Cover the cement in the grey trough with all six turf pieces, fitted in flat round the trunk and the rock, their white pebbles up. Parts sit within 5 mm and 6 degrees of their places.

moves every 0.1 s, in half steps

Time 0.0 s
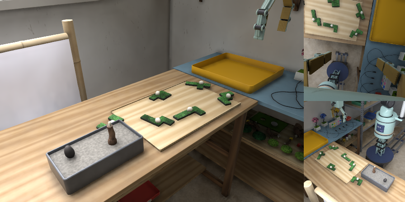C529 R618554478500600500575500566176e644391393

R500500500500500500460
R496506503500502500460
R493516507500504500460
R488532514500506500460
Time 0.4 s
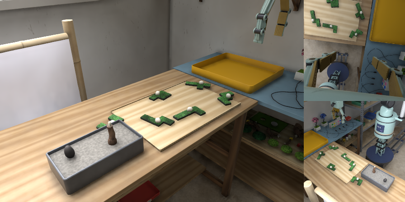C529 R617555478500600500576500565147e643392395

R481546523500508500460
R472560531500510500460
R467576536500512500460
R464584540502512500460
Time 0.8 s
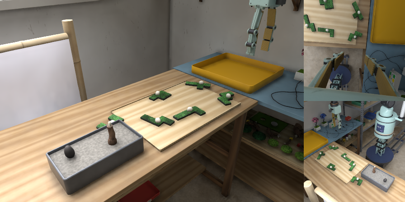C529 R611571485501600499581500558082e638400406

R464588542502512502460
R464588542502512502461
R466588542504512501500
R464590540504512501500
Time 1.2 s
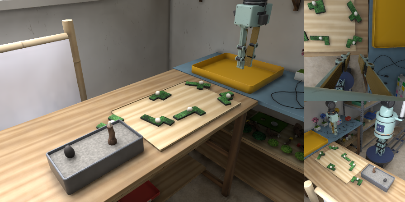C529 R603590494501600498586500550036e630415420

R466592538504512501500
R469592537504512501500
R473592533505512503500
R479586524505512503500
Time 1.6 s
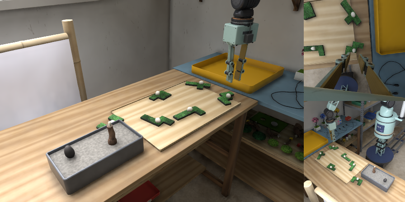C529 R597610502501600498591500542036e623431433

R488574514504510501500
R495554505504508501500
R498538502504508501500
R500520500
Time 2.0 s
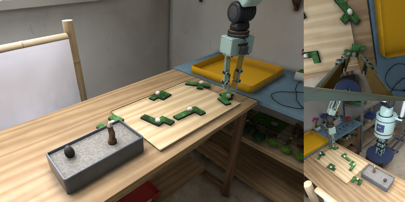C529 R596621503501600499593500536036e620440439

R500508500
hold
hold
R500500500
R500510500
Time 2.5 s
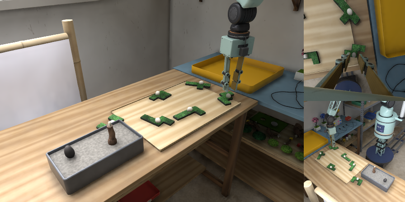C529 R596621503500600500593500536036e620440439

R500520500
R498528500
R498528500
R500524500
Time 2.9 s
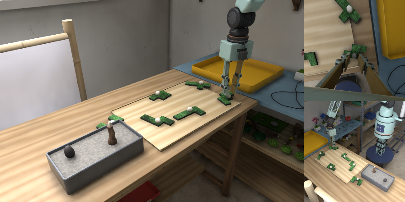C529 R595626503500600500593500536036e619444441

R500520500
R500516500
R500514500
hold
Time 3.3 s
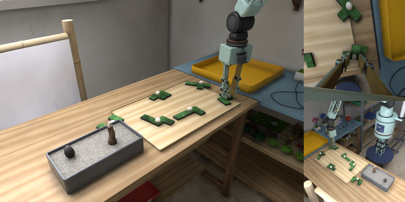C529 R596630503500600500593500536036e619447443

hold
hold
hold
R500500500500500500463
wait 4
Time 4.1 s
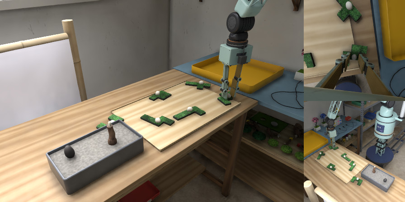C529 R596630503500600500593500536036e619447443

hold
hold
hold
hold
hold
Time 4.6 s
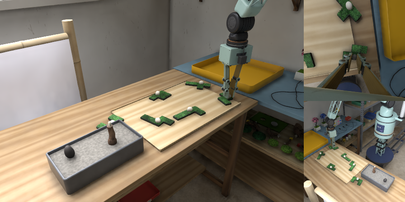C529 R596630503500600500593500536020e619447443

R500488500
R498476498
R489462492500506500500
R475458482498512500500
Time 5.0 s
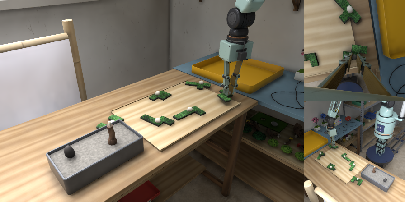C529 R594625502500600501594500533020e619443440

R454456465498518500500
R438458453498520500500
R426464445500520498500
R422466442498520498500
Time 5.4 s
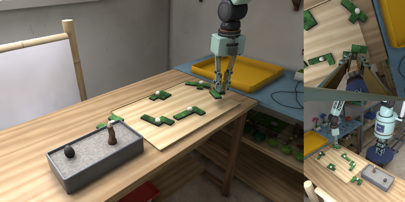C529 R580616491501600501598499519020e611435431

R419472438498522500500
R418472440498522502500
R417474438496520503500
R417476438496520503500
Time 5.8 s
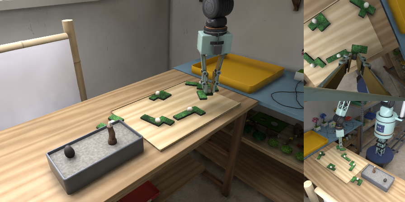C529 R562610478501600501600499503020e600430421

R417476438498522502500
R417476438498522502500
R418478440498520502500
R418480440496520501500
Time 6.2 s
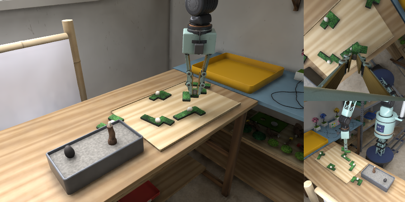C529 R544605465501600501599499487020e590426410

R418478440496520501500
R417480438498522502500
R417480438498522502500
R417480438498520502500
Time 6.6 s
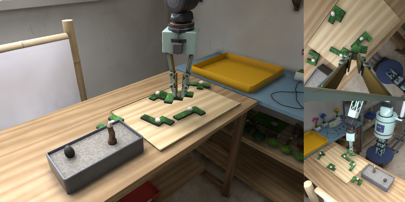C529 R529601453501600501596499472020e581425400

R417480438498520502500
R417480438498520502500
R417482438498520502500
R418482440498522502500
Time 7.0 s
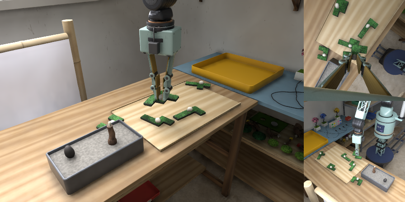C529 R508596438501600500590499456020e572425389

R417482438498522502500
R417482438498520502500
R417484438498520502500
R417484438498522502500
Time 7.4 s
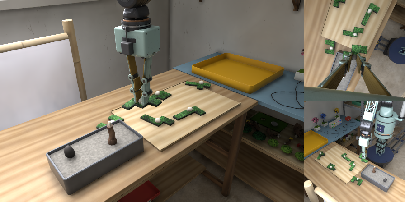C529 R490592424502600500581499442020e563426380

R420486442500522502500
R424490445500520502500
R440498455498520502500
R456504466498520502500
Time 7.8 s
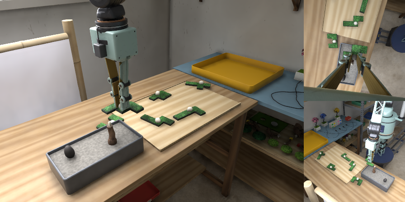C529 R476591413502600500571499429020e555430372

R473510482499514504500
R486516490499510504500
hold
hold
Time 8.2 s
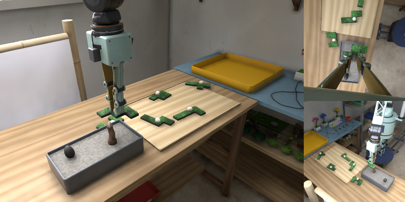C529 R473593411500600499566499425020e553432371

R502500500500500500500
hold
hold
R500510500
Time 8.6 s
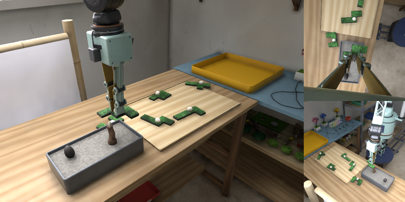C529 R473593411500600499566499425020e553432371

R500524500
R500544500
R500554500
R500556500
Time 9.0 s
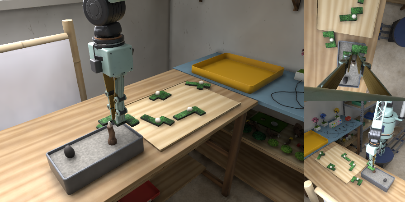C529 R473603411501600499566499425020e550437372

R502550500
R500542500
R500536500
R500530500
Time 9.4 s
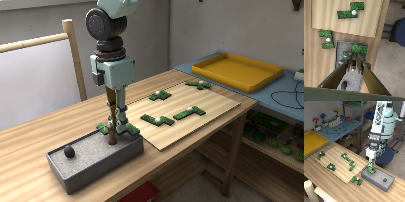C529 R473612411501600499566499425020e546442374

R500524500
R500518500
R500518500
R500514500
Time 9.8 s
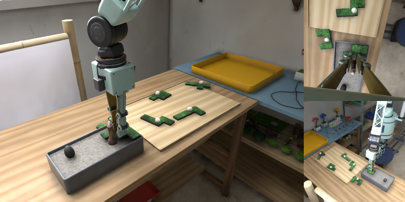C529 R473616411501600499566499425020e545445375

R500510500
R500508500
R500508500
hold
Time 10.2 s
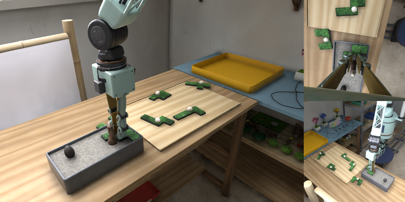C529 R473618411500600499566499425020e544447375

hold
R500502500500500500516
hold
hold
hold
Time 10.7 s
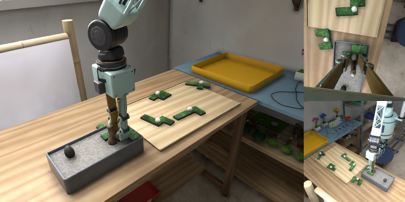C529 R473618411500600499566499425036e544447375

hold
hold
R500488500
R502476500
R504462501
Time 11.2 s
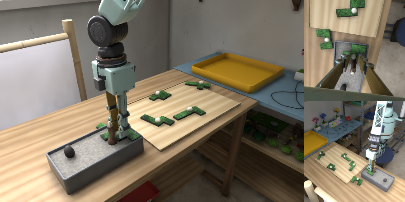C529 R474615411500600500566500425036e545445375

R507458507
R522464521
R538476534
R559490549
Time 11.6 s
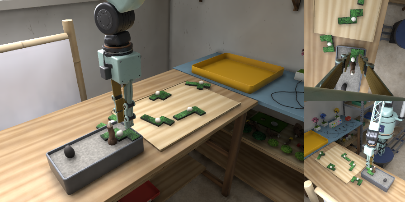C529 R479608416500600500566500425036e550439376

R570496560
R577500567500502500500
R580504568
R582506570502502498500
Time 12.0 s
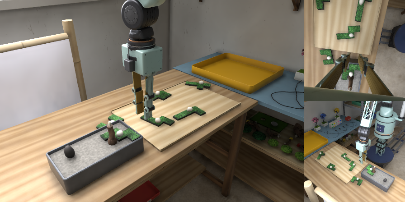C529 R496609431499600499565500424036e559435386

R580506570502504498500
R580508568
R580510568
R580512568502502498500
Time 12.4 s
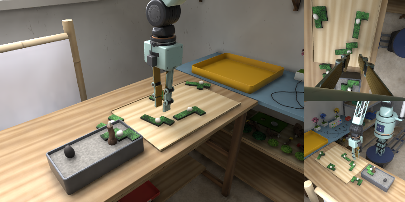C529 R512610444499600499564500423036e569433397

R580512568
R580512568502502498500
R580514568502504498500
R577516567
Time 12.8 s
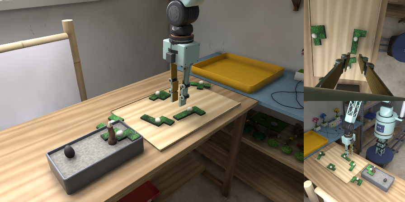C529 R531614461499600499562500422036e578434408

R573516563502502498500
R559518551502502498500
R544522537502502498500
R526524522502502498500
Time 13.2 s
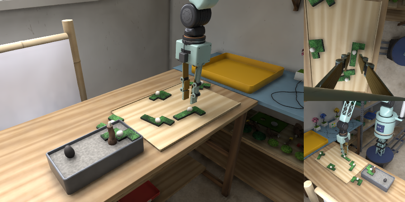C529 R543618471499600499561499421036e586437417

R512524510
R502514502
hold
hold
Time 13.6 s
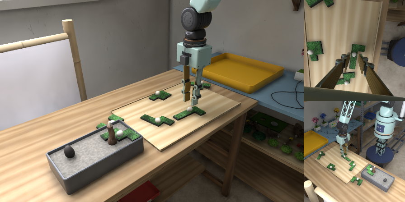C529 R543620472500600500561500421036e586439418

R500500500
R500502500
R500512500
R500522500
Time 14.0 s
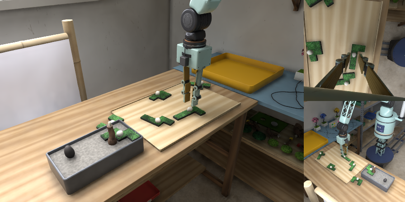C529 R544622472500600500561500421036e585440419

R500530500
R500530500
R500526500
R500520500
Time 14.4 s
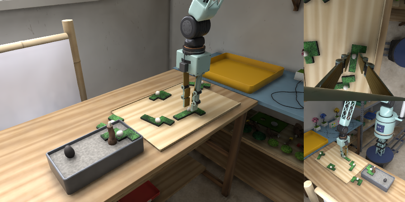C529 R543628472500600500561499421036e584444421

R500516500
R500514500
R500508500
hold
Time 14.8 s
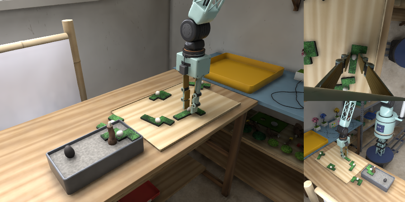C529 R543630472500600500561500421036e583446422

hold
hold
R500500500500500500464
hold
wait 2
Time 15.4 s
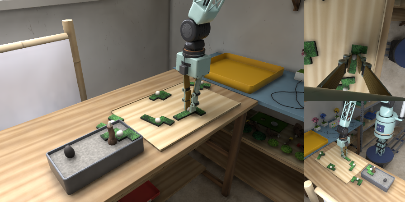C529 R543630472500600500561500421021e583446422

hold
hold
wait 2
R500488500
R500474500
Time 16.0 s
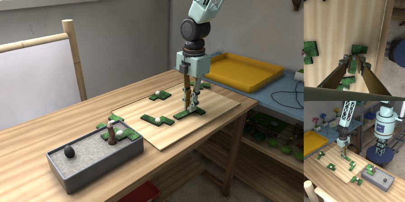C529 R543629472500600500561500421020e583446421

R495458497
R489452494
R469454483
R449460470
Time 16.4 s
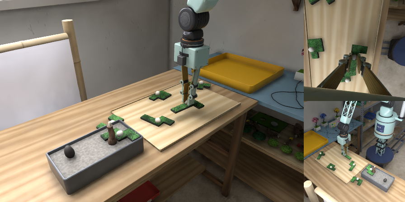C529 R539619469500600500561500421020e584439417

R427468459
R415468453500498500500
R409472448500496500500
R408476446
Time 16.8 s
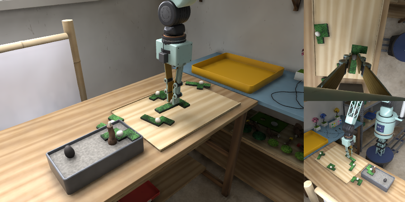C529 R521612458501600500562499422020e575437407

R409478448498496502500
R409478448
R409478448498498502500
R409480448498498502500
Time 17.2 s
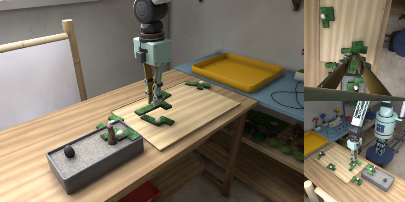C529 R501607447502600500563499423020e565438397

R407482448498496502500
R406482446
R406482446500498502500
R409484448501496504500
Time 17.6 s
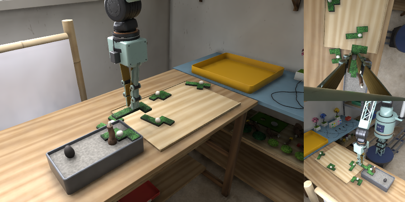C529 R480603435502600500565499424020e555441388

R411488449
R417492452498498502500
R433498462498498502500
R451506473500496502500
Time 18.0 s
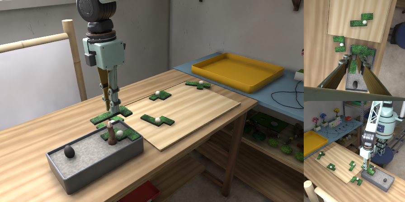C529 R466602426502600500566498425020e547447380

R471514484
R487518492
R496514499499500504500
R500504500
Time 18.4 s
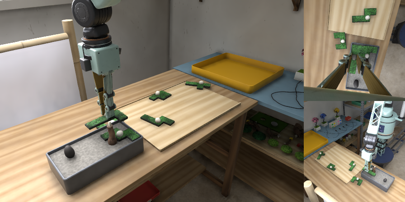C529 R461605424501600500567499426020e544450379

hold
hold
R500512502
R500524502
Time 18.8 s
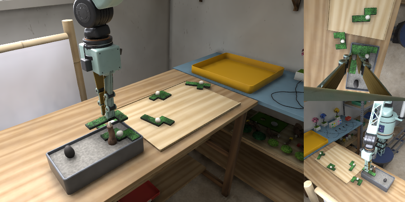C529 R462606424500600500567500426020e544450380

R500534500
R500532500
R500528500
R500524500
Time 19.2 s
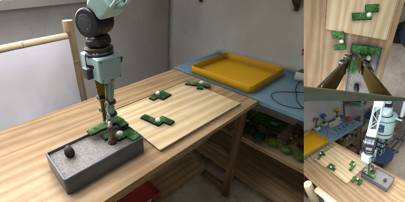C529 R462613424500600500567499426020e542454381

R500520500
R500518500
R500514500
R500510500
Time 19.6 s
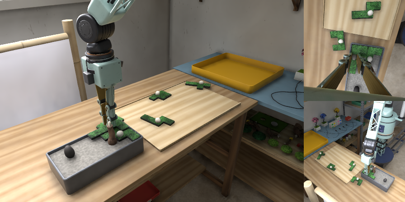C529 R462617424500600500567500426020e541456381

R500508500
R500508500
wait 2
R500502500500500500516
hold
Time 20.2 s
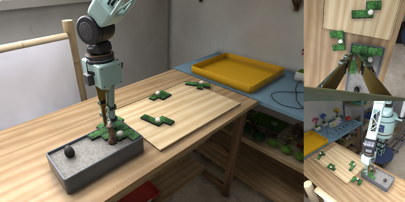C529 R462618424500600500567500426020e541457381

hold
hold
hold
hold
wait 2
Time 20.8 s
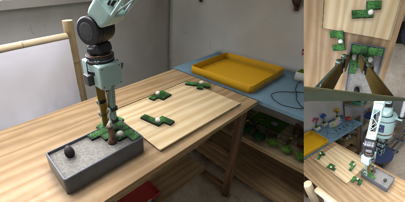C529 R462618424500600500567500426036e541457381

R500488500
R500474500
R500458500
R500452502
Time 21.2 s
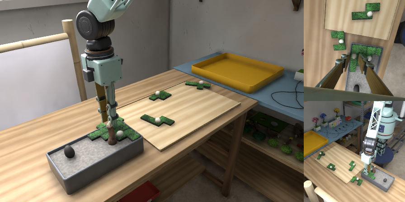C529 R462613424500600500567500426036e542454381

R506460509
R511474520
R520488539
R530494558500498498500
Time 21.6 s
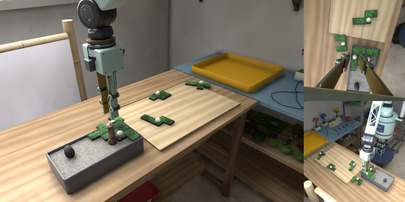C529 R464607429500600500567500426036e546450382

R541502579
R547506590500498500500
R550506595500496500500
R550506595500496500500
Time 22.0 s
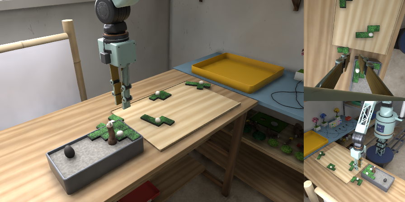C529 R474607447501600499569499428036e551453394

R550510595502496500500
R550510597502496502500
R550512595502496500500
R552510595502496500500
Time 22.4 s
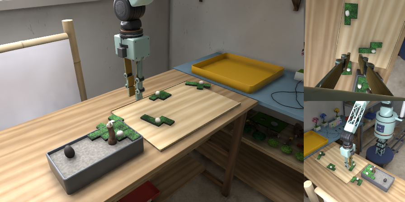C529 R484609468500600499571499430036e558457406

R549512593502496500500
R550512595504496499500
R550514595504496499500
R550514595502496502500
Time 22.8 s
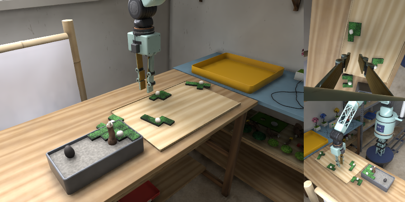C529 R495612489501600499574499432036e565464418

R549516593502496502500
R546518588504496499500
R538520573504496499500
R527522554
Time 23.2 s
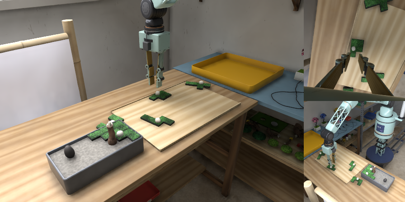C529 R505616507500600499576499435036e571474429

R515524532504498501500
R506522515
R501514504502498500500
R500506500
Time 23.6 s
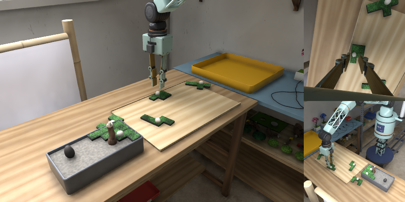C529 R507620512500600499577500436036e572478432

hold
hold
R498510500
R500522498
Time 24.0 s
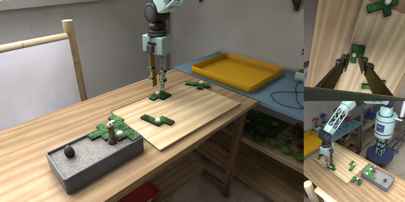C529 R507621512500600500577500436036e572479432

R500532498
R500530500
R498526502
R500522500
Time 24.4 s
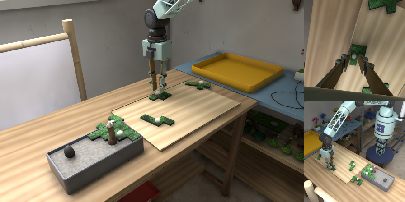C529 R507627512500600499577500436036e571483433

R500518500
R500514500
hold
hold
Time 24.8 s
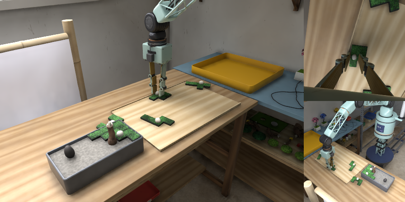C529 R507630512500600500577500436036e571485433

hold
hold
R500500500500500500463
hold
hold
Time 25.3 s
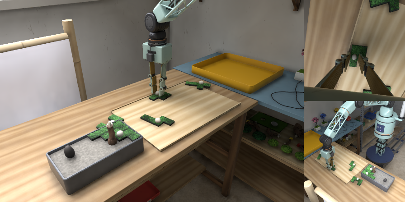C529 R507630512500600500577500436033e571485433

hold
hold
hold
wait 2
R500488498500498500500
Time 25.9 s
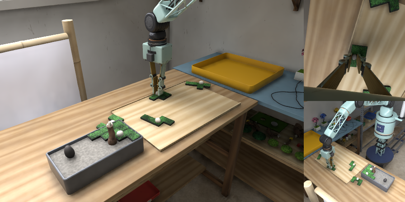C529 R507630512500600500577500436020e571485433

R499476496500496500500
R494462491500484500500
R489460482500472500500
R485462472500466498500
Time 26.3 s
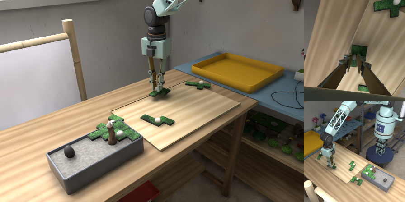C529 R506622509499600500585501448020e571478431

R482466464500466498500
R477474457500464498500
R474474451498464498500
R472476450498464500500
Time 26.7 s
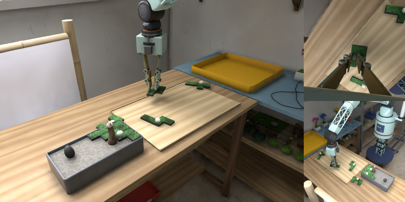C529 R501616499500600501596500473020e568470425

R474478450498464500500
R473478448498464500500
R471482446498464498500
R471482448498464498500
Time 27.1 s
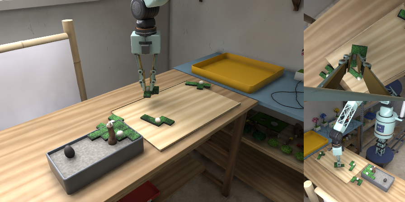C529 R495612489500600501600500497020e565464418

R471482448498464500500
R473482446498464500500
R471482446500464500500
R471482446500464498500
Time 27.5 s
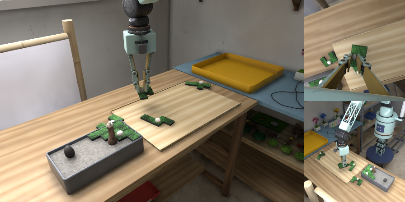C529 R488608476500600501596500528020e562458411

R473484448498464498500
R471484448498462500500
R471484446498464500500
R471484446498464500500
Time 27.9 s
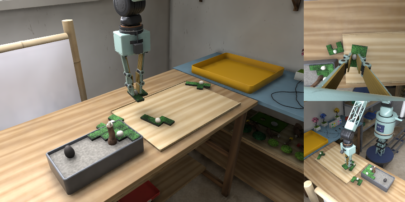C529 R482605465500600501585500553020e558453404

R471484446498464500500
R473484448498464500500
R471486446500464500500
R471484446500464500500
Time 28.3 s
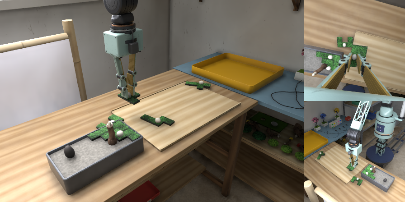C529 R476601453500600501566500575020e555449396

R471486446498464498500
R471486448498464498500
R471486448498464500500
R471484446498464500500
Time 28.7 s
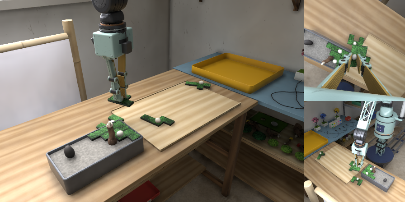C529 R471599443500600500547500589020e552447389

R471486446500464500500
R471488446500464500500
R471486446498464500500
R471486446498464500500
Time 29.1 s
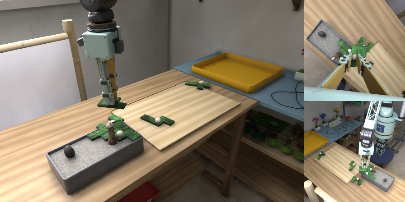C529 R464595430500600501517499599020e549444381

R471488446498464500500
R471488446500464500500
R471486446498464500500
R471486446498464500500
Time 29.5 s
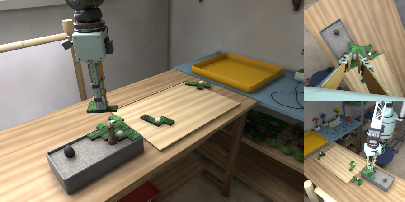C529 R458592418500600500489500599020e546443374

R471488446498464500500
R471490448500464500500
R474492451500464500500
R477494457498464500500
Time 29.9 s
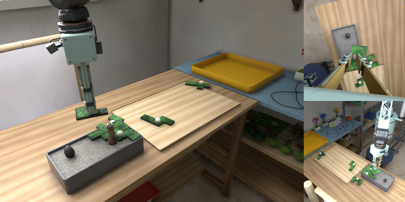C529 R452590407500600501463499593020e543442367

R480498463498464500500
R485502470498464500500
R488504476500464502500
R492510485500470502500
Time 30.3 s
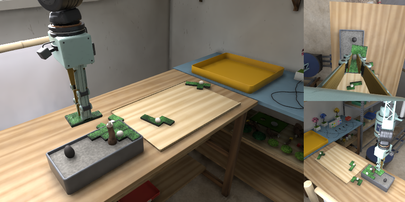C529 R448591401500600501439499579020e541443363

R494514491500476500500
R497512496498486500500
hold
hold
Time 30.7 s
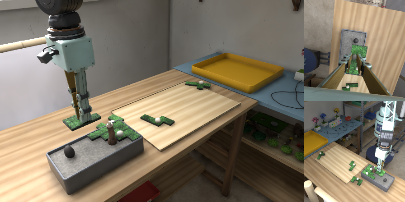C529 R448593400500600500432500574020e540444363

hold
R500512500
R502526500
R500544500
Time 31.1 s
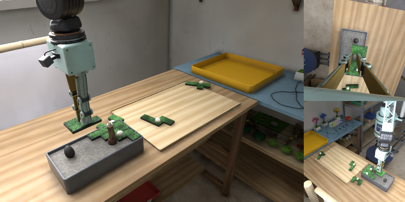C529 R448596400500600500432500574020e540445364

R500554500
R500556500
R500550500
R500542500502500502500
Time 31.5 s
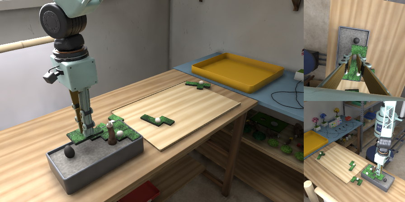C529 R448608400500600500433500574020e536452365

R500536500
R500530500
R500526500
R500520500
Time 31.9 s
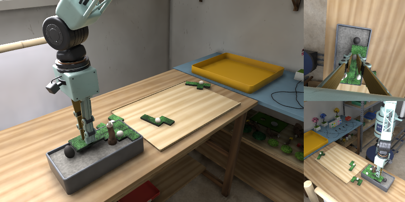C529 R448615400500600500432500574020e534456365

R500514500
R500512500
R500512500
R500510500
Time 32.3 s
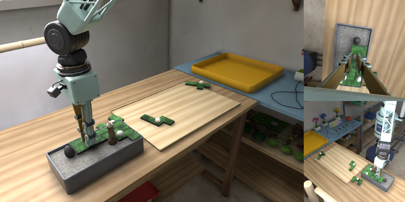C529 R448617400500600501432499574020e533457366

R500508500
hold
hold
R500502500500500500515
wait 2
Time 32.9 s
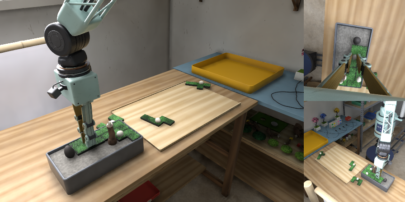C529 R448618400500600501432499574021e533458366

hold
hold
hold
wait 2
R500488500
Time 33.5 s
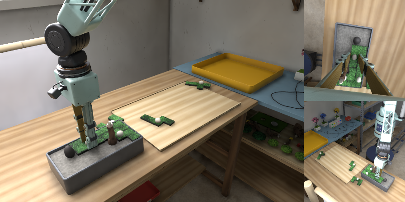C529 R448618400500600501432499574036e533458366

R500472500
R500448500
R503432504
R510422511500502498500
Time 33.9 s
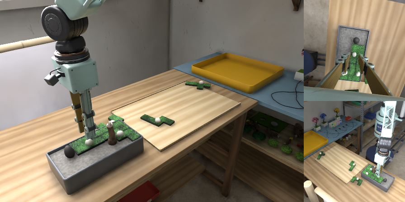C529 R449606400499600501433499574036e536452365

R520424521500506498500
R533436539498512498500
R547450555498514498500
R560470571500516498500
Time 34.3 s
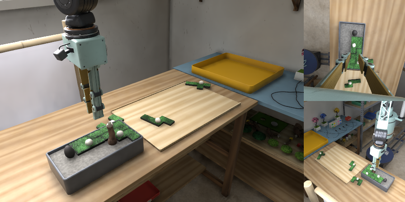C529 R457593410499600500439499579036e544442368

R568482580500516500500
R574494583500516498500
R574500585500518498500
R572504584500518498500
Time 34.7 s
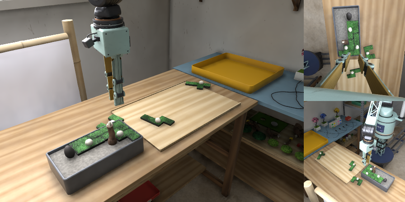C529 R470592426499600500449500586036e553436378

R570508584500516498500
R570510584502516498500
R572510584502516498500
R574510583502516498500
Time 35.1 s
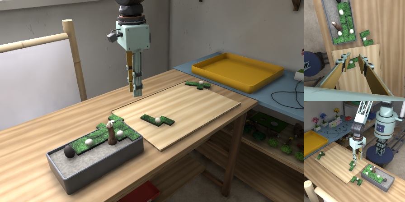C529 R488594446499600500461500592036e561436390

R572514584502516498500
R570516582502516498500
R570516584502516500500
R572516584502516500500
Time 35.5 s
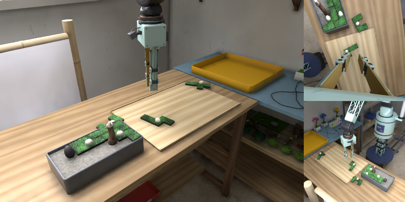C529 R503597465499600499473500596036e570437402

R572516582502516498500
R572516582502516498500
R572518584502516500500
R572516584504516499500
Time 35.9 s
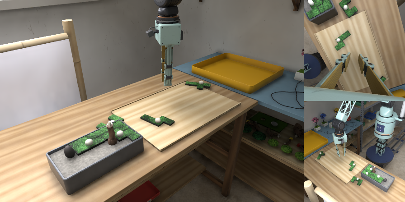C529 R519601483499600499485501599036e578440413

R570518582504516497500
R570520582502518498500
R570520584502518500500
R570520584502516500500
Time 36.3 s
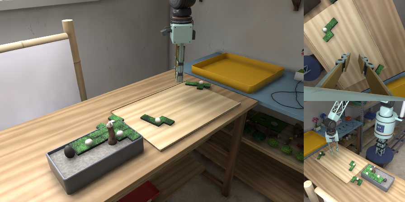C529 R534605501500600499498501600036e587446425

R570520582502516500500
R572520582504516499500
R572520582504516499500
R570522582504516499500
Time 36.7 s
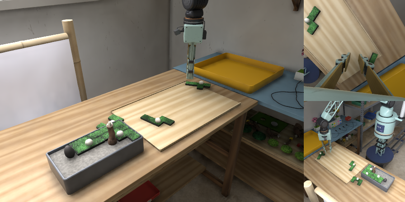C529 R550609519499600499510501600036e596453436

R570524584502516498500
R569526580502516500500
R565526577504516499500
R557526566504516499500
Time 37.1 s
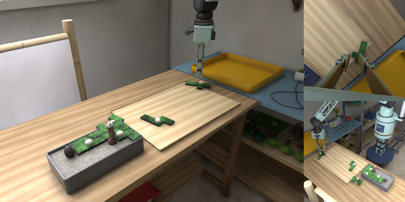C529 R564614536500600499522501598036e605464446

R545526554504516499500
R527526532504512499500
R513524516504508499500
hold
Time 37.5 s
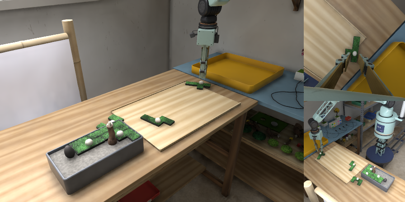C529 R569620542500600499530501595036e609471451

R500504500
hold
hold
R498510500
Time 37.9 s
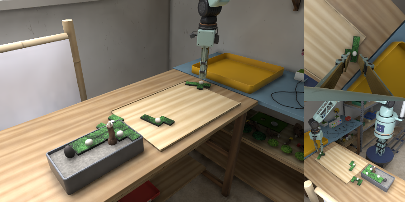C529 R570620542500600500530500596036e609471451

R498522500
R500532500
R500532500
R500526500
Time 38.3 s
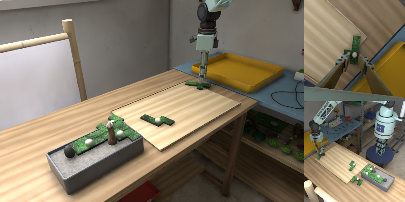C529 R569627542500600500530500596036e608475452

R500522500
R500516500
R500514500
hold
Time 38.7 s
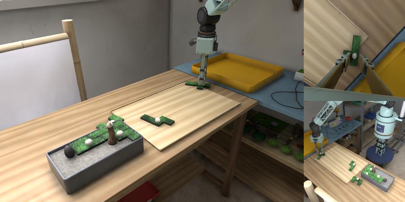C529 R569630542500600500530500596036e608477453

hold
R500500500
hold
R500500500500500500464
R500500500
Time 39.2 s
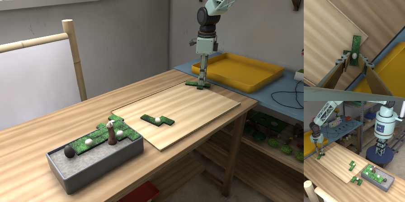C529 R569630542500600500530500596035e608477453

hold
hold
hold
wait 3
R500488500
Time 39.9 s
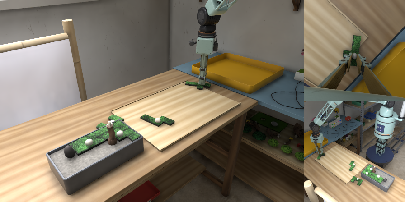C529 R569630542500600500530500596020e608477453

R497474496500504500500
R489460483500512500500
R479454469500518498500
R464452449498524498500
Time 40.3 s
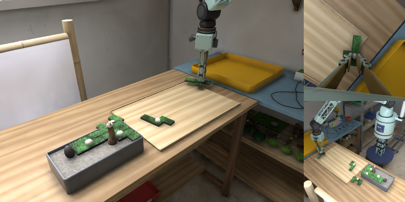C529 R567623539500600501537499593020e607470450

R451456431498530498500
R442462418498532498500
R440466414498532498500
R439470412496532501500
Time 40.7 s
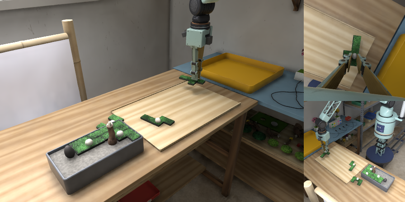C529 R555614522500600502558498582020e600456439

R439472412496532501500
R439472412496532501500
R437474413496532501500
R439476410496532501500
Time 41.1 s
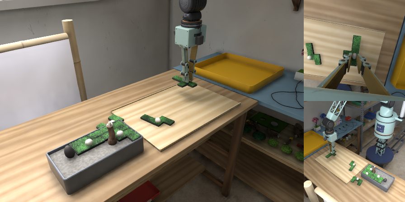C529 R542608503500600502576499565020e592446428

R439476412496532501500
R439476412496532501500
R437476413496530501500
R437478411496530501500
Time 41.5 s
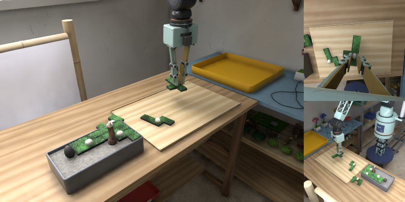C529 R529603484500600501589499545020e584438416

R437478413496532501500
R439478412498532500500
R437478413498532500500
R437478413498532500500
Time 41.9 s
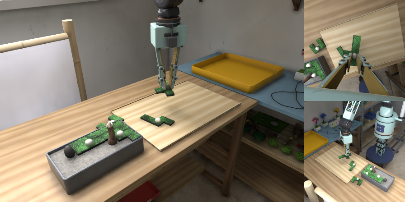C529 R516598464500600502598499521020e576432403

R437480413496532501500
R437482411496532501500
R437480411498530500500
R439480412498530500500
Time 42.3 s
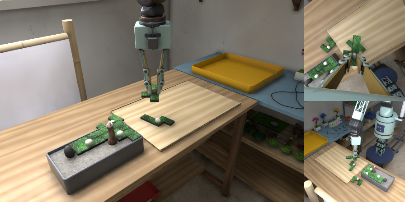C529 R502594445501600501600499497020e569428391

R439480412498532502500
R437482413496532503500
R437482411496532501500
R437484411498532500500
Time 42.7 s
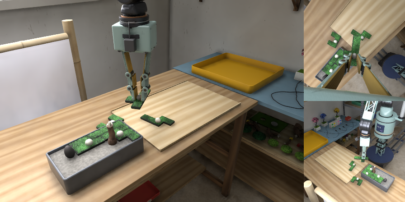C529 R491590428501600501597500476020e562426379

R437484411498532502500
R437486411498532502500
R439488412498530502500
R440494416498530500500
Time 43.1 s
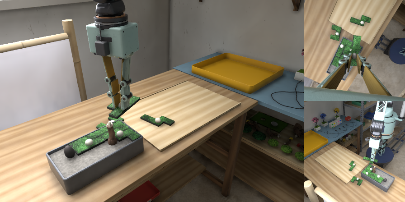C529 R475587406501600501587500450020e556426366

R448500425498532502500
R460514442498532502500
R471522460498530502500
R485528480496522503500
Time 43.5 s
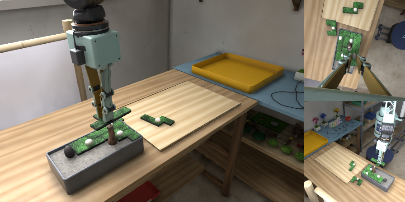C529 R466589393501600501573500431020e550429359

R495528493498516502500
R500516500
hold
hold
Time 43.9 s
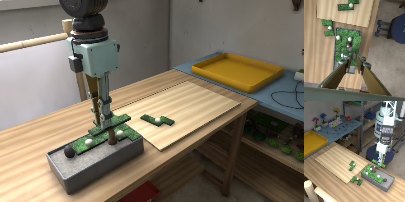C529 R466593392500600500567500426020e548431359

R500500502
hold
R500500500
R500506500
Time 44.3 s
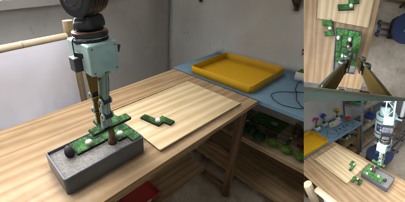C529 R466593392500600500568500426020e549431359

R500516500
R500534500
R500550500
R500556500
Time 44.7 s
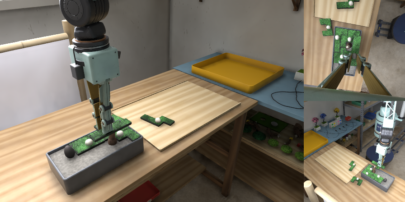C529 R466600392501600500568500426020e546435360

R500554500
R500546500
R500540500
R502530500
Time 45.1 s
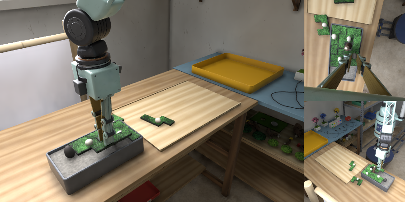C529 R465610392501600500568500426020e542441362

R502528500
R500524500
R500518500
R500514500
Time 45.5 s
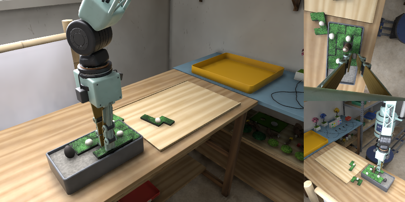C529 R466615392500600500568500426020e540444363

R500512500
R500510500
R500508500
R500506500
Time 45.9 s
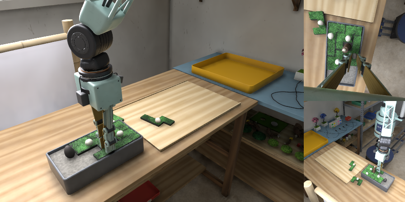C529 R466618392500600500568500426020e539445363

hold
hold
R500502500500500500515
hold
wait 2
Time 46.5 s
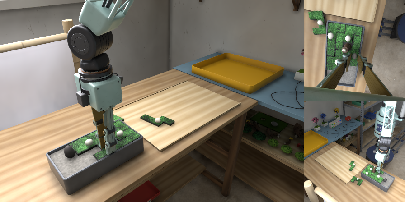C529 R466618392500600500568500426034e539446363

hold
hold
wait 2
R500488500
R500474500
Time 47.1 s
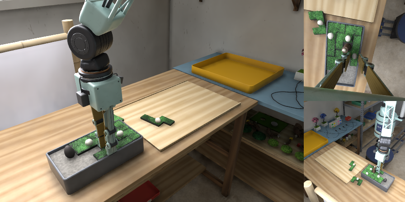C529 R466617392500600500568500426035e540445363

R500452500
R500434500
R502414500
R502410502
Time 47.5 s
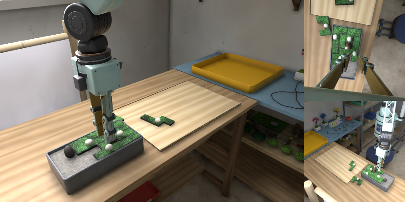C529 R466603392500600501568501426035e545436361

R506422509
R513440520
R526466536498496498500
R536488551498494498500
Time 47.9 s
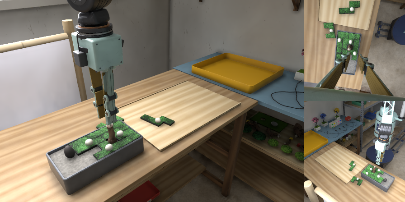C529 R469590397500600500569501427035e552428361

R549510567500494498500
R557524576500494498500
R560532582500494500500
R560538584500494500500
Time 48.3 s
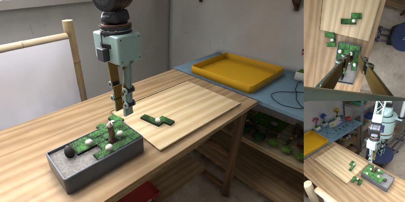C529 R480594413500600499572500430035e556429372

R560540582502494500500
R558542582502494500500
R557544580502494500500
R559548580502494498500
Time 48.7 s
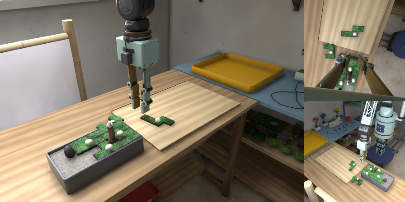C529 R493603430499600499575500434035e561433385

R557548578502494498500
R554548574504494499500
R546548561504494499500
R536546547
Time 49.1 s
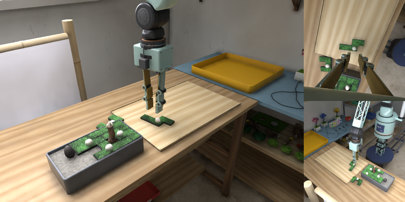C529 R504614446500600499578499438035e564440398

R521538529502496500500
R508528513
R501514504
R500504500
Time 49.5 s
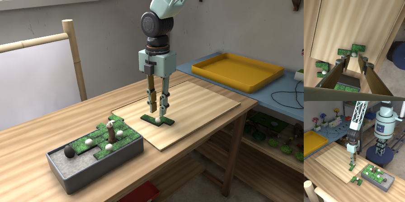C529 R507620450500600499579499439035e564444402

hold
hold
R500512500
R500522500
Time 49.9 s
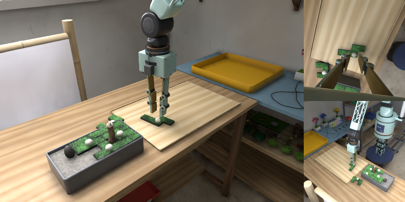C529 R507621450500600500579500439035e564444402

R500530500
R500530500
R500528500
R500522500
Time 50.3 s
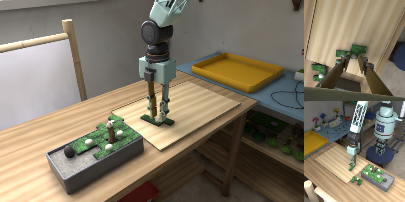C529 R507627450500600500579499439035e562449404

R500516500
R500514500
hold
hold
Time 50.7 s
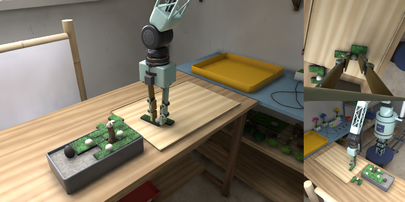C529 R507630450500600500579500439035e561451404

hold
hold
R500500500500500500464
hold
hold
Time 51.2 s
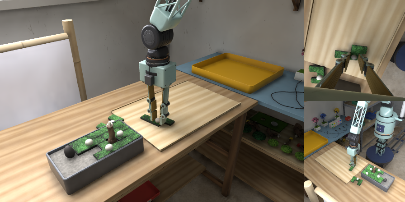C529 R507630450500600500579500439033e561451404

hold
hold
hold
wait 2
R500488500500498500500
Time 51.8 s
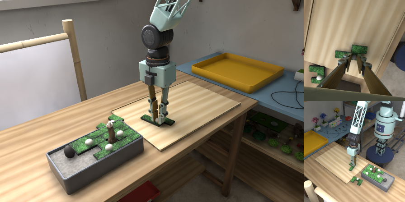C529 R507630450500600500579500439024e561451404

R500472500500496500500
R500450498500490500500
R497434496500482500500
R492414491500474498500
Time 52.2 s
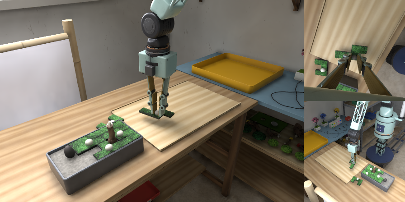C529 R507618449499600500585501448024e564443401

R485404482500470498500
R472410466500468498500
R460420450500466498500
R447438436498466498500
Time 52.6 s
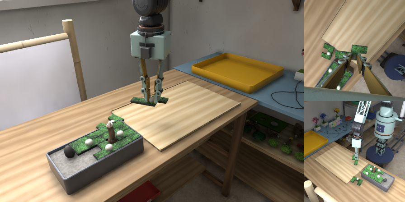C529 R502601443499600501594501467024e567431392

R441452424498468498500
R437464421498468498500
R434472417498468500500
R432478418498468500500
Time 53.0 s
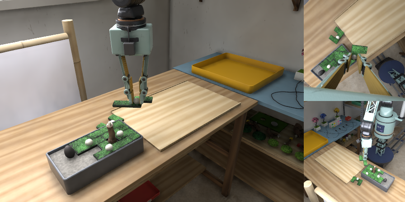C529 R487592424501600501600499494024e561428379

R432482416498468500500
R434486413498468500500
R434490415498468502500
R432494416498466502500
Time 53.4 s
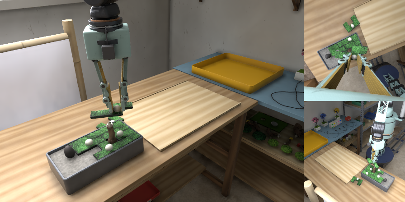C529 R472589405501600501598499519024e554428367

R432498416498466502500
R432506416498468502500
R436514419498468502500
R449526433498468502500
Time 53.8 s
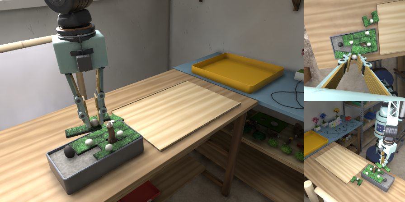C529 R458591387501600501590498543024e546433356

R462540449498468502500
R475552470496468503500
R485560484496470503500
R495552497498476502500
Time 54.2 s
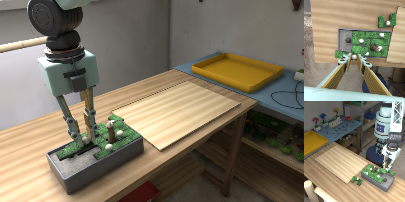C529 R453602381501600500578499563024e539441353

R500534502500484502500
R502514502
hold
hold
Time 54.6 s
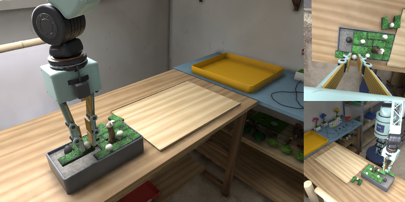C529 R453605381500600501575499566024e538443354

hold
R500512500
R500524500
R498532500
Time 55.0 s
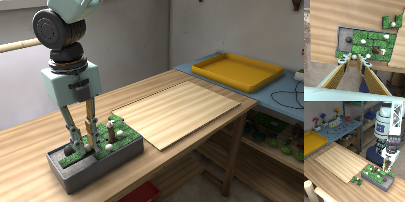C529 R453608381501600500575499566024e537444354

R500532500
R500530500
R500526500
R500520500
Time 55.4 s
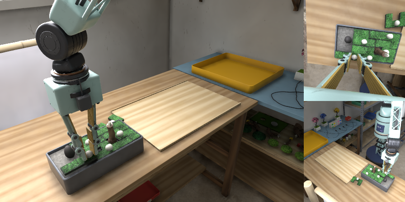C529 R453614381501600500575499566024e535448355

R500516500
R500514500
R502512500
R500510500
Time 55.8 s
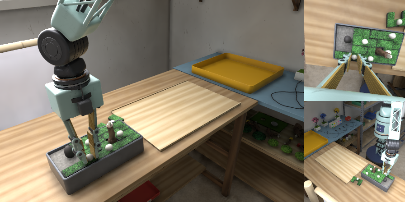C529 R453618381501600501575499566024e533450355

R500506502
R500504500
R500502500500500500500
R500502500
hold
R500502500500500500512
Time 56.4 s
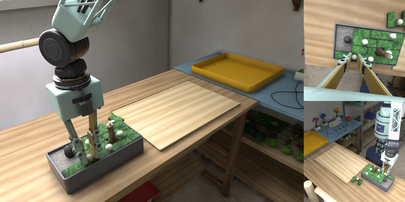C529 R453618381500600500575500566024e533451355

hold
hold
hold
hold
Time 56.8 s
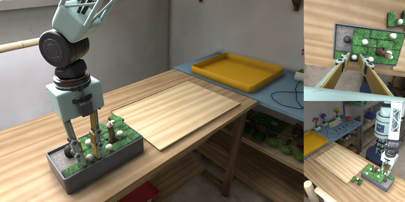C529 R453618381500600500575499566036e533451355

hold
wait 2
R500488500
R500474500
R500452500500498500500
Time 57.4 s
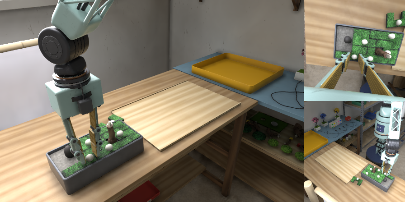C529 R453616381500600500575500566036e534449355

R500436502502496498500
R501420508502494498500
R501416516502494498500
R503430532502494498500
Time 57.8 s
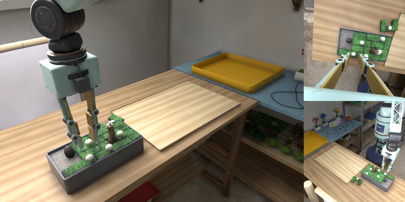C529 R453599383500600502572498569036e540440354

R503454544502494498500
R504480564502494498500
R507500582501494496500
R507520596502494498500
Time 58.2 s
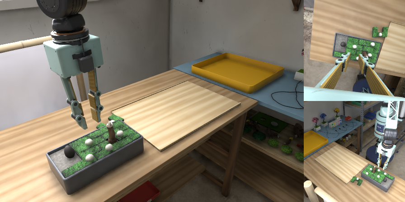C529 R454593396502600503569497572036e542439360

R506532600504494497500
R508540600504494499500
R508544600504494499500
R508548600506494499500
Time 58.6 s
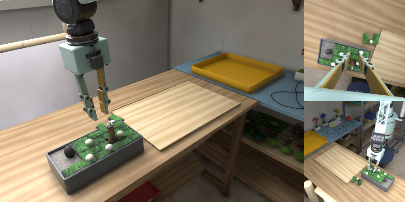C529 R456601418504600504565495576036e541450373

R505550596506494499500
R507554592506492501500
R508554590506492501500
R506552576506494499500
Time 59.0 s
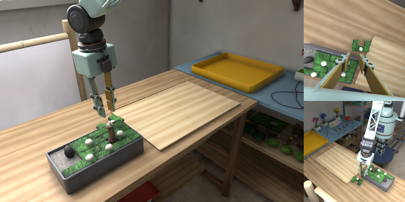C529 R458612438505600506561493579036e540463385

R503548558504494499500
R503540534504496501500
R503530516504498501500
R498516502504498501500
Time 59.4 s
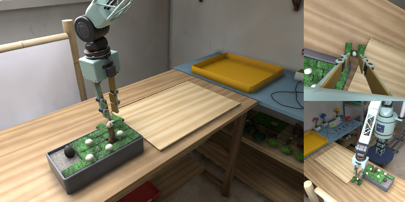C529 R458620447505600507559491581036e539472390

hold
hold
hold
R500512500
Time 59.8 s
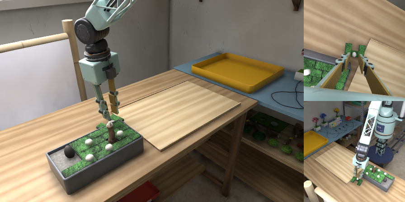C529 R458621447505600508558491581036e539471390

R502522502
R503532504
R500530502
R500526502
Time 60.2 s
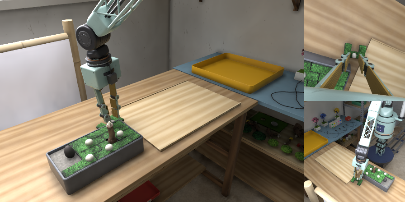C529 R459627447505600508558491581036e537475391

R500520502
R502518502
R502514500
R500508500
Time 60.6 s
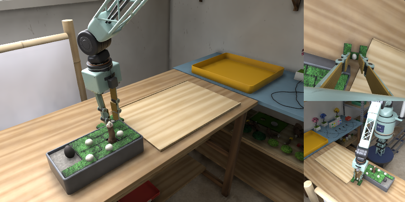C529 R459631448505600508558490581036e537478391

hold
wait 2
R500500500500500500464
hold
hold
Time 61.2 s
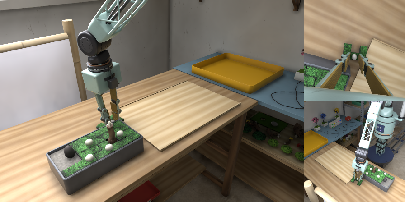C529 R459631448505600508558490581032e537478391

hold
hold
hold
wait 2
R500488498500502500500
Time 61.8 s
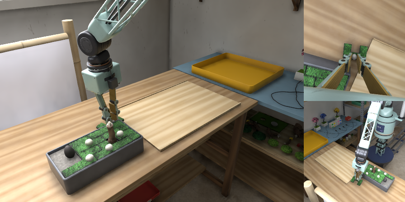C529 R459631448505600508558490581020e537478391

R500474498502504500500
R499456496502514500500
R497448494502526498500
R495442493502532498500
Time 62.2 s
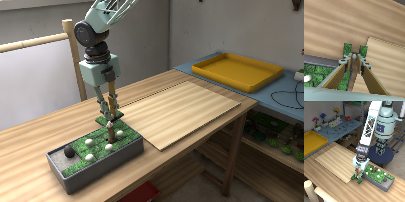C529 R458621447506599509569489572020e538473389

R494444491502534498500
R494444489502534498500
R492442485504532497500
R488448478504532497500
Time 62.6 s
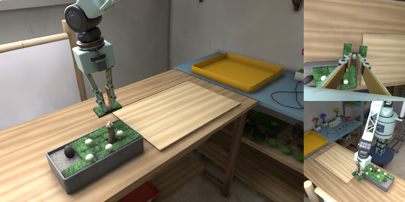C529 R457609444509599509585487552020e538467386

R485458472504534497500
R482464464504534497500
R479468459504532497500
R476472453504532497500
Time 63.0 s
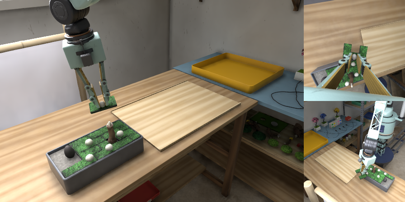C529 R453602437512599510594485531020e537465380

R475480447504534497500
R473486446506534497500
R473490446506532499500
R473492446506532499500
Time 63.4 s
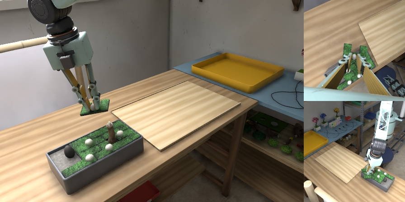C529 R447598424516598510599483503020e532466373

R473494446504532499500
R473498444504532499500
R475500443506532499500
R473500444506534499500
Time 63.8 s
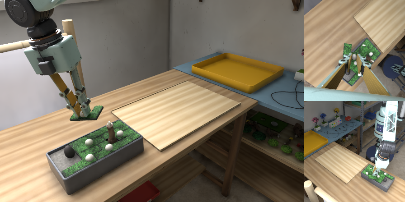C529 R441597411519598510596483478020e528469366

R473502446506534499500
R471504446506532499500
R473504444508532499500
R475506443508532499500
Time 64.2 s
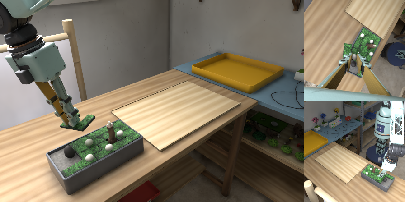C529 R435598399523597511587485453020e523475358

R475506445508532501500
R476506449508532501500
R478508451508532499500
R479510459508532499500
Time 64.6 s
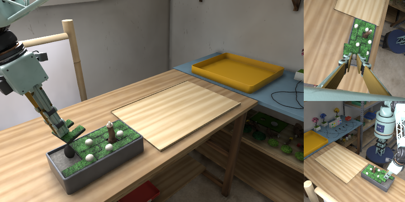C529 R430599388526596511573488432020e519482352

R484510464508532499500
R489512471508532501500
R493514479508532501500
R498520488508526501500
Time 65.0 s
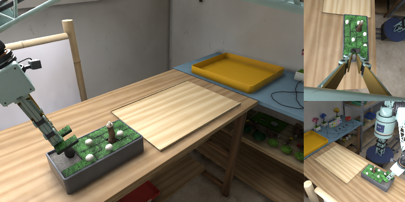C529 R428602383528595511554494416020e515489348

R501522496506520499500
R502510498504512499500
R502504500
hold
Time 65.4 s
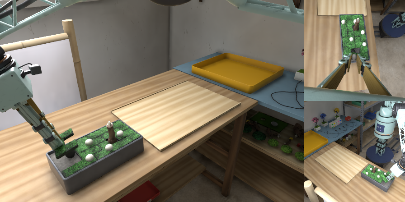C529 R429604383529595511548496412020e515493347

R500500500
R498502498
R496512499
R491522497
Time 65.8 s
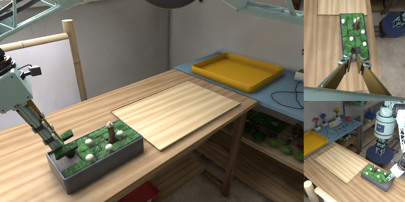C529 R428606382529595511548495413020e514494347

R489528496
R491528497
R498530500
R504528501
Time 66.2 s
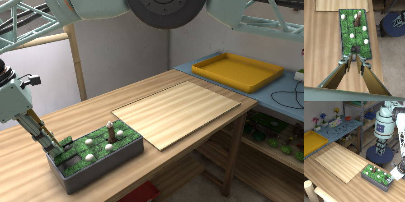C529 R427612382530595511548495413020e513501347

R507522503
R509520503
R509516503
R509514505
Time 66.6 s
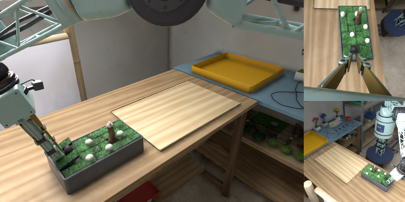C529 R427615382528595512549496413020e513500347

R511514504
R511516504
R511516504
hold
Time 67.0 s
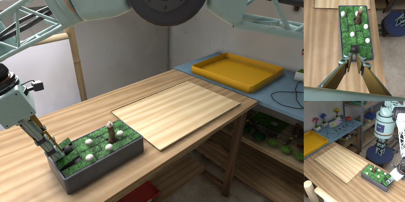C529 R427616382528595512549496413020e513500347

hold
hold
R513504506
R513492506
R511482506
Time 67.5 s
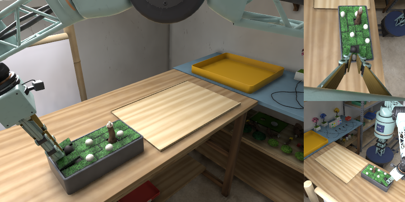C529 R427615382528595511549496413020e513498347

R509476505
R507484505
hold
hold
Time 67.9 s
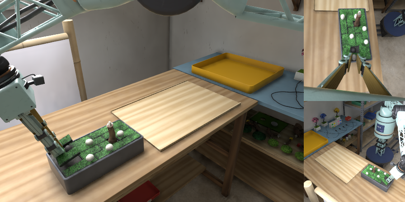C529 R428612382528595511548496413020e514496348

hold
R505502503496498503500
R505504503489496510500
R505504503484494515500
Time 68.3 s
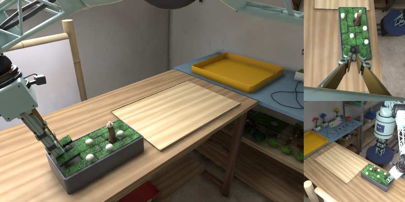C529 R428612382526596508550494414020e515492349

R503504506480492515500
R501506504479490518500
R498508502479492518500
R500504502482494515500
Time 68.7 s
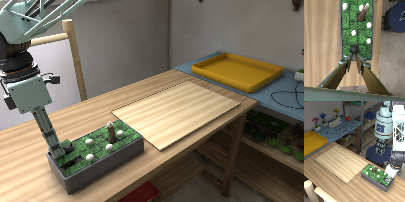C529 R428614383514599496557488418020e520482356

R501504504485496510500
R500502502491498508500
R500500502496498503500
hold
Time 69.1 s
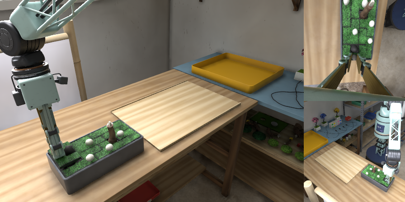C529 R428615383509599489559486420020e522479360

hold
hold
R500502500502500500500
R502508500
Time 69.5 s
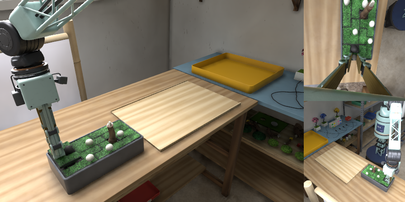C529 R428615383509599489559486421020e522479359

R502510500
R500510500
R500510500
R500510500
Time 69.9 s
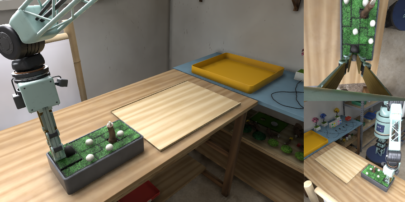C529 R428617383509599490559486421020e521480359

R500508500
R500506500
R500506500
hold
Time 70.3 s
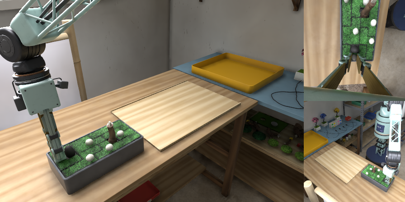C529 R428618383509599490559487421020e521481359

hold
R500500500500500500500
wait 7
R500500500500500500516
hold
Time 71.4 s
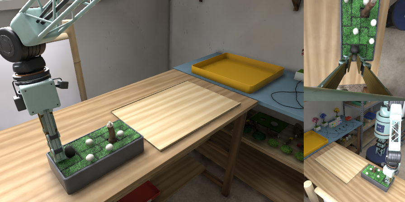C529 R428618383509599490559487421021e521480359

hold
hold
hold
hold
R500494500502500500500
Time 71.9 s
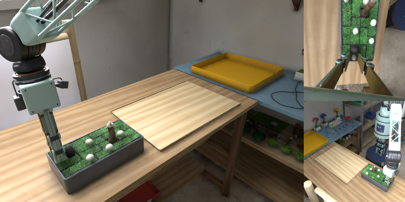C529 R428618383508599490559487421036e521480359

R500482500
R500462500502500502500
R502444500505500503500
R503422495
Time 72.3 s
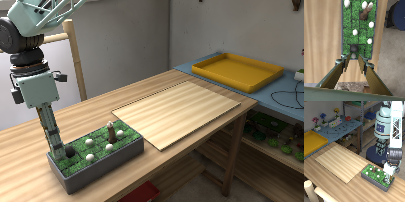C529 R429611383507599493560490420036e523473358

R508408489502500502500
R515406481502500502500
R524408470504500501500
R532418456504500501500
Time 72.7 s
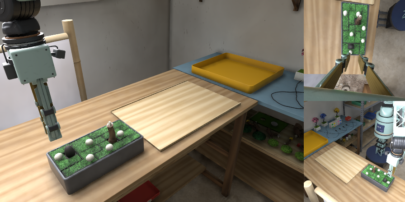C529 R431593380504600494560493420036e530455353

R540428445
R549442438502500500500
R550456435502500500500
R545470438502500500500
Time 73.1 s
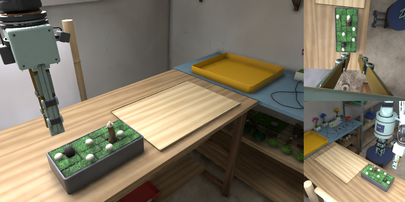C529 R440579368502600497560497420036e540435344

R538482447502500500500
R529492463502500500500
R519496477502500500500
R508500489
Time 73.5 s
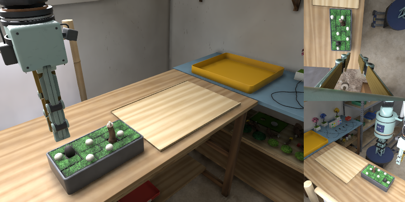C529 R448575358499600501560501420036e546426337

hold
hold
hold
hold
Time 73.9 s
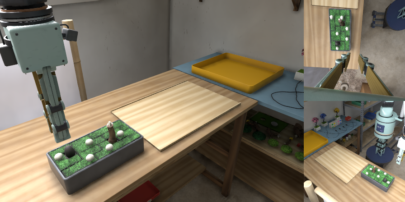C529 R448575357500600500560500420036e545427337

hold
hold
hold
hold
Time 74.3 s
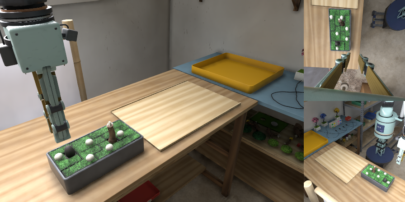C529 R448575357500600500560500420036e545427337

hold
hold
hold
hold
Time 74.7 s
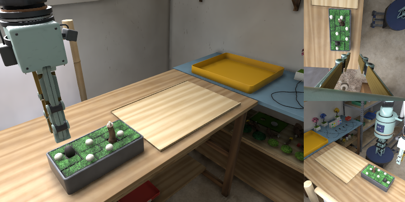C529 R448575357500600500560500420036e545427337

done
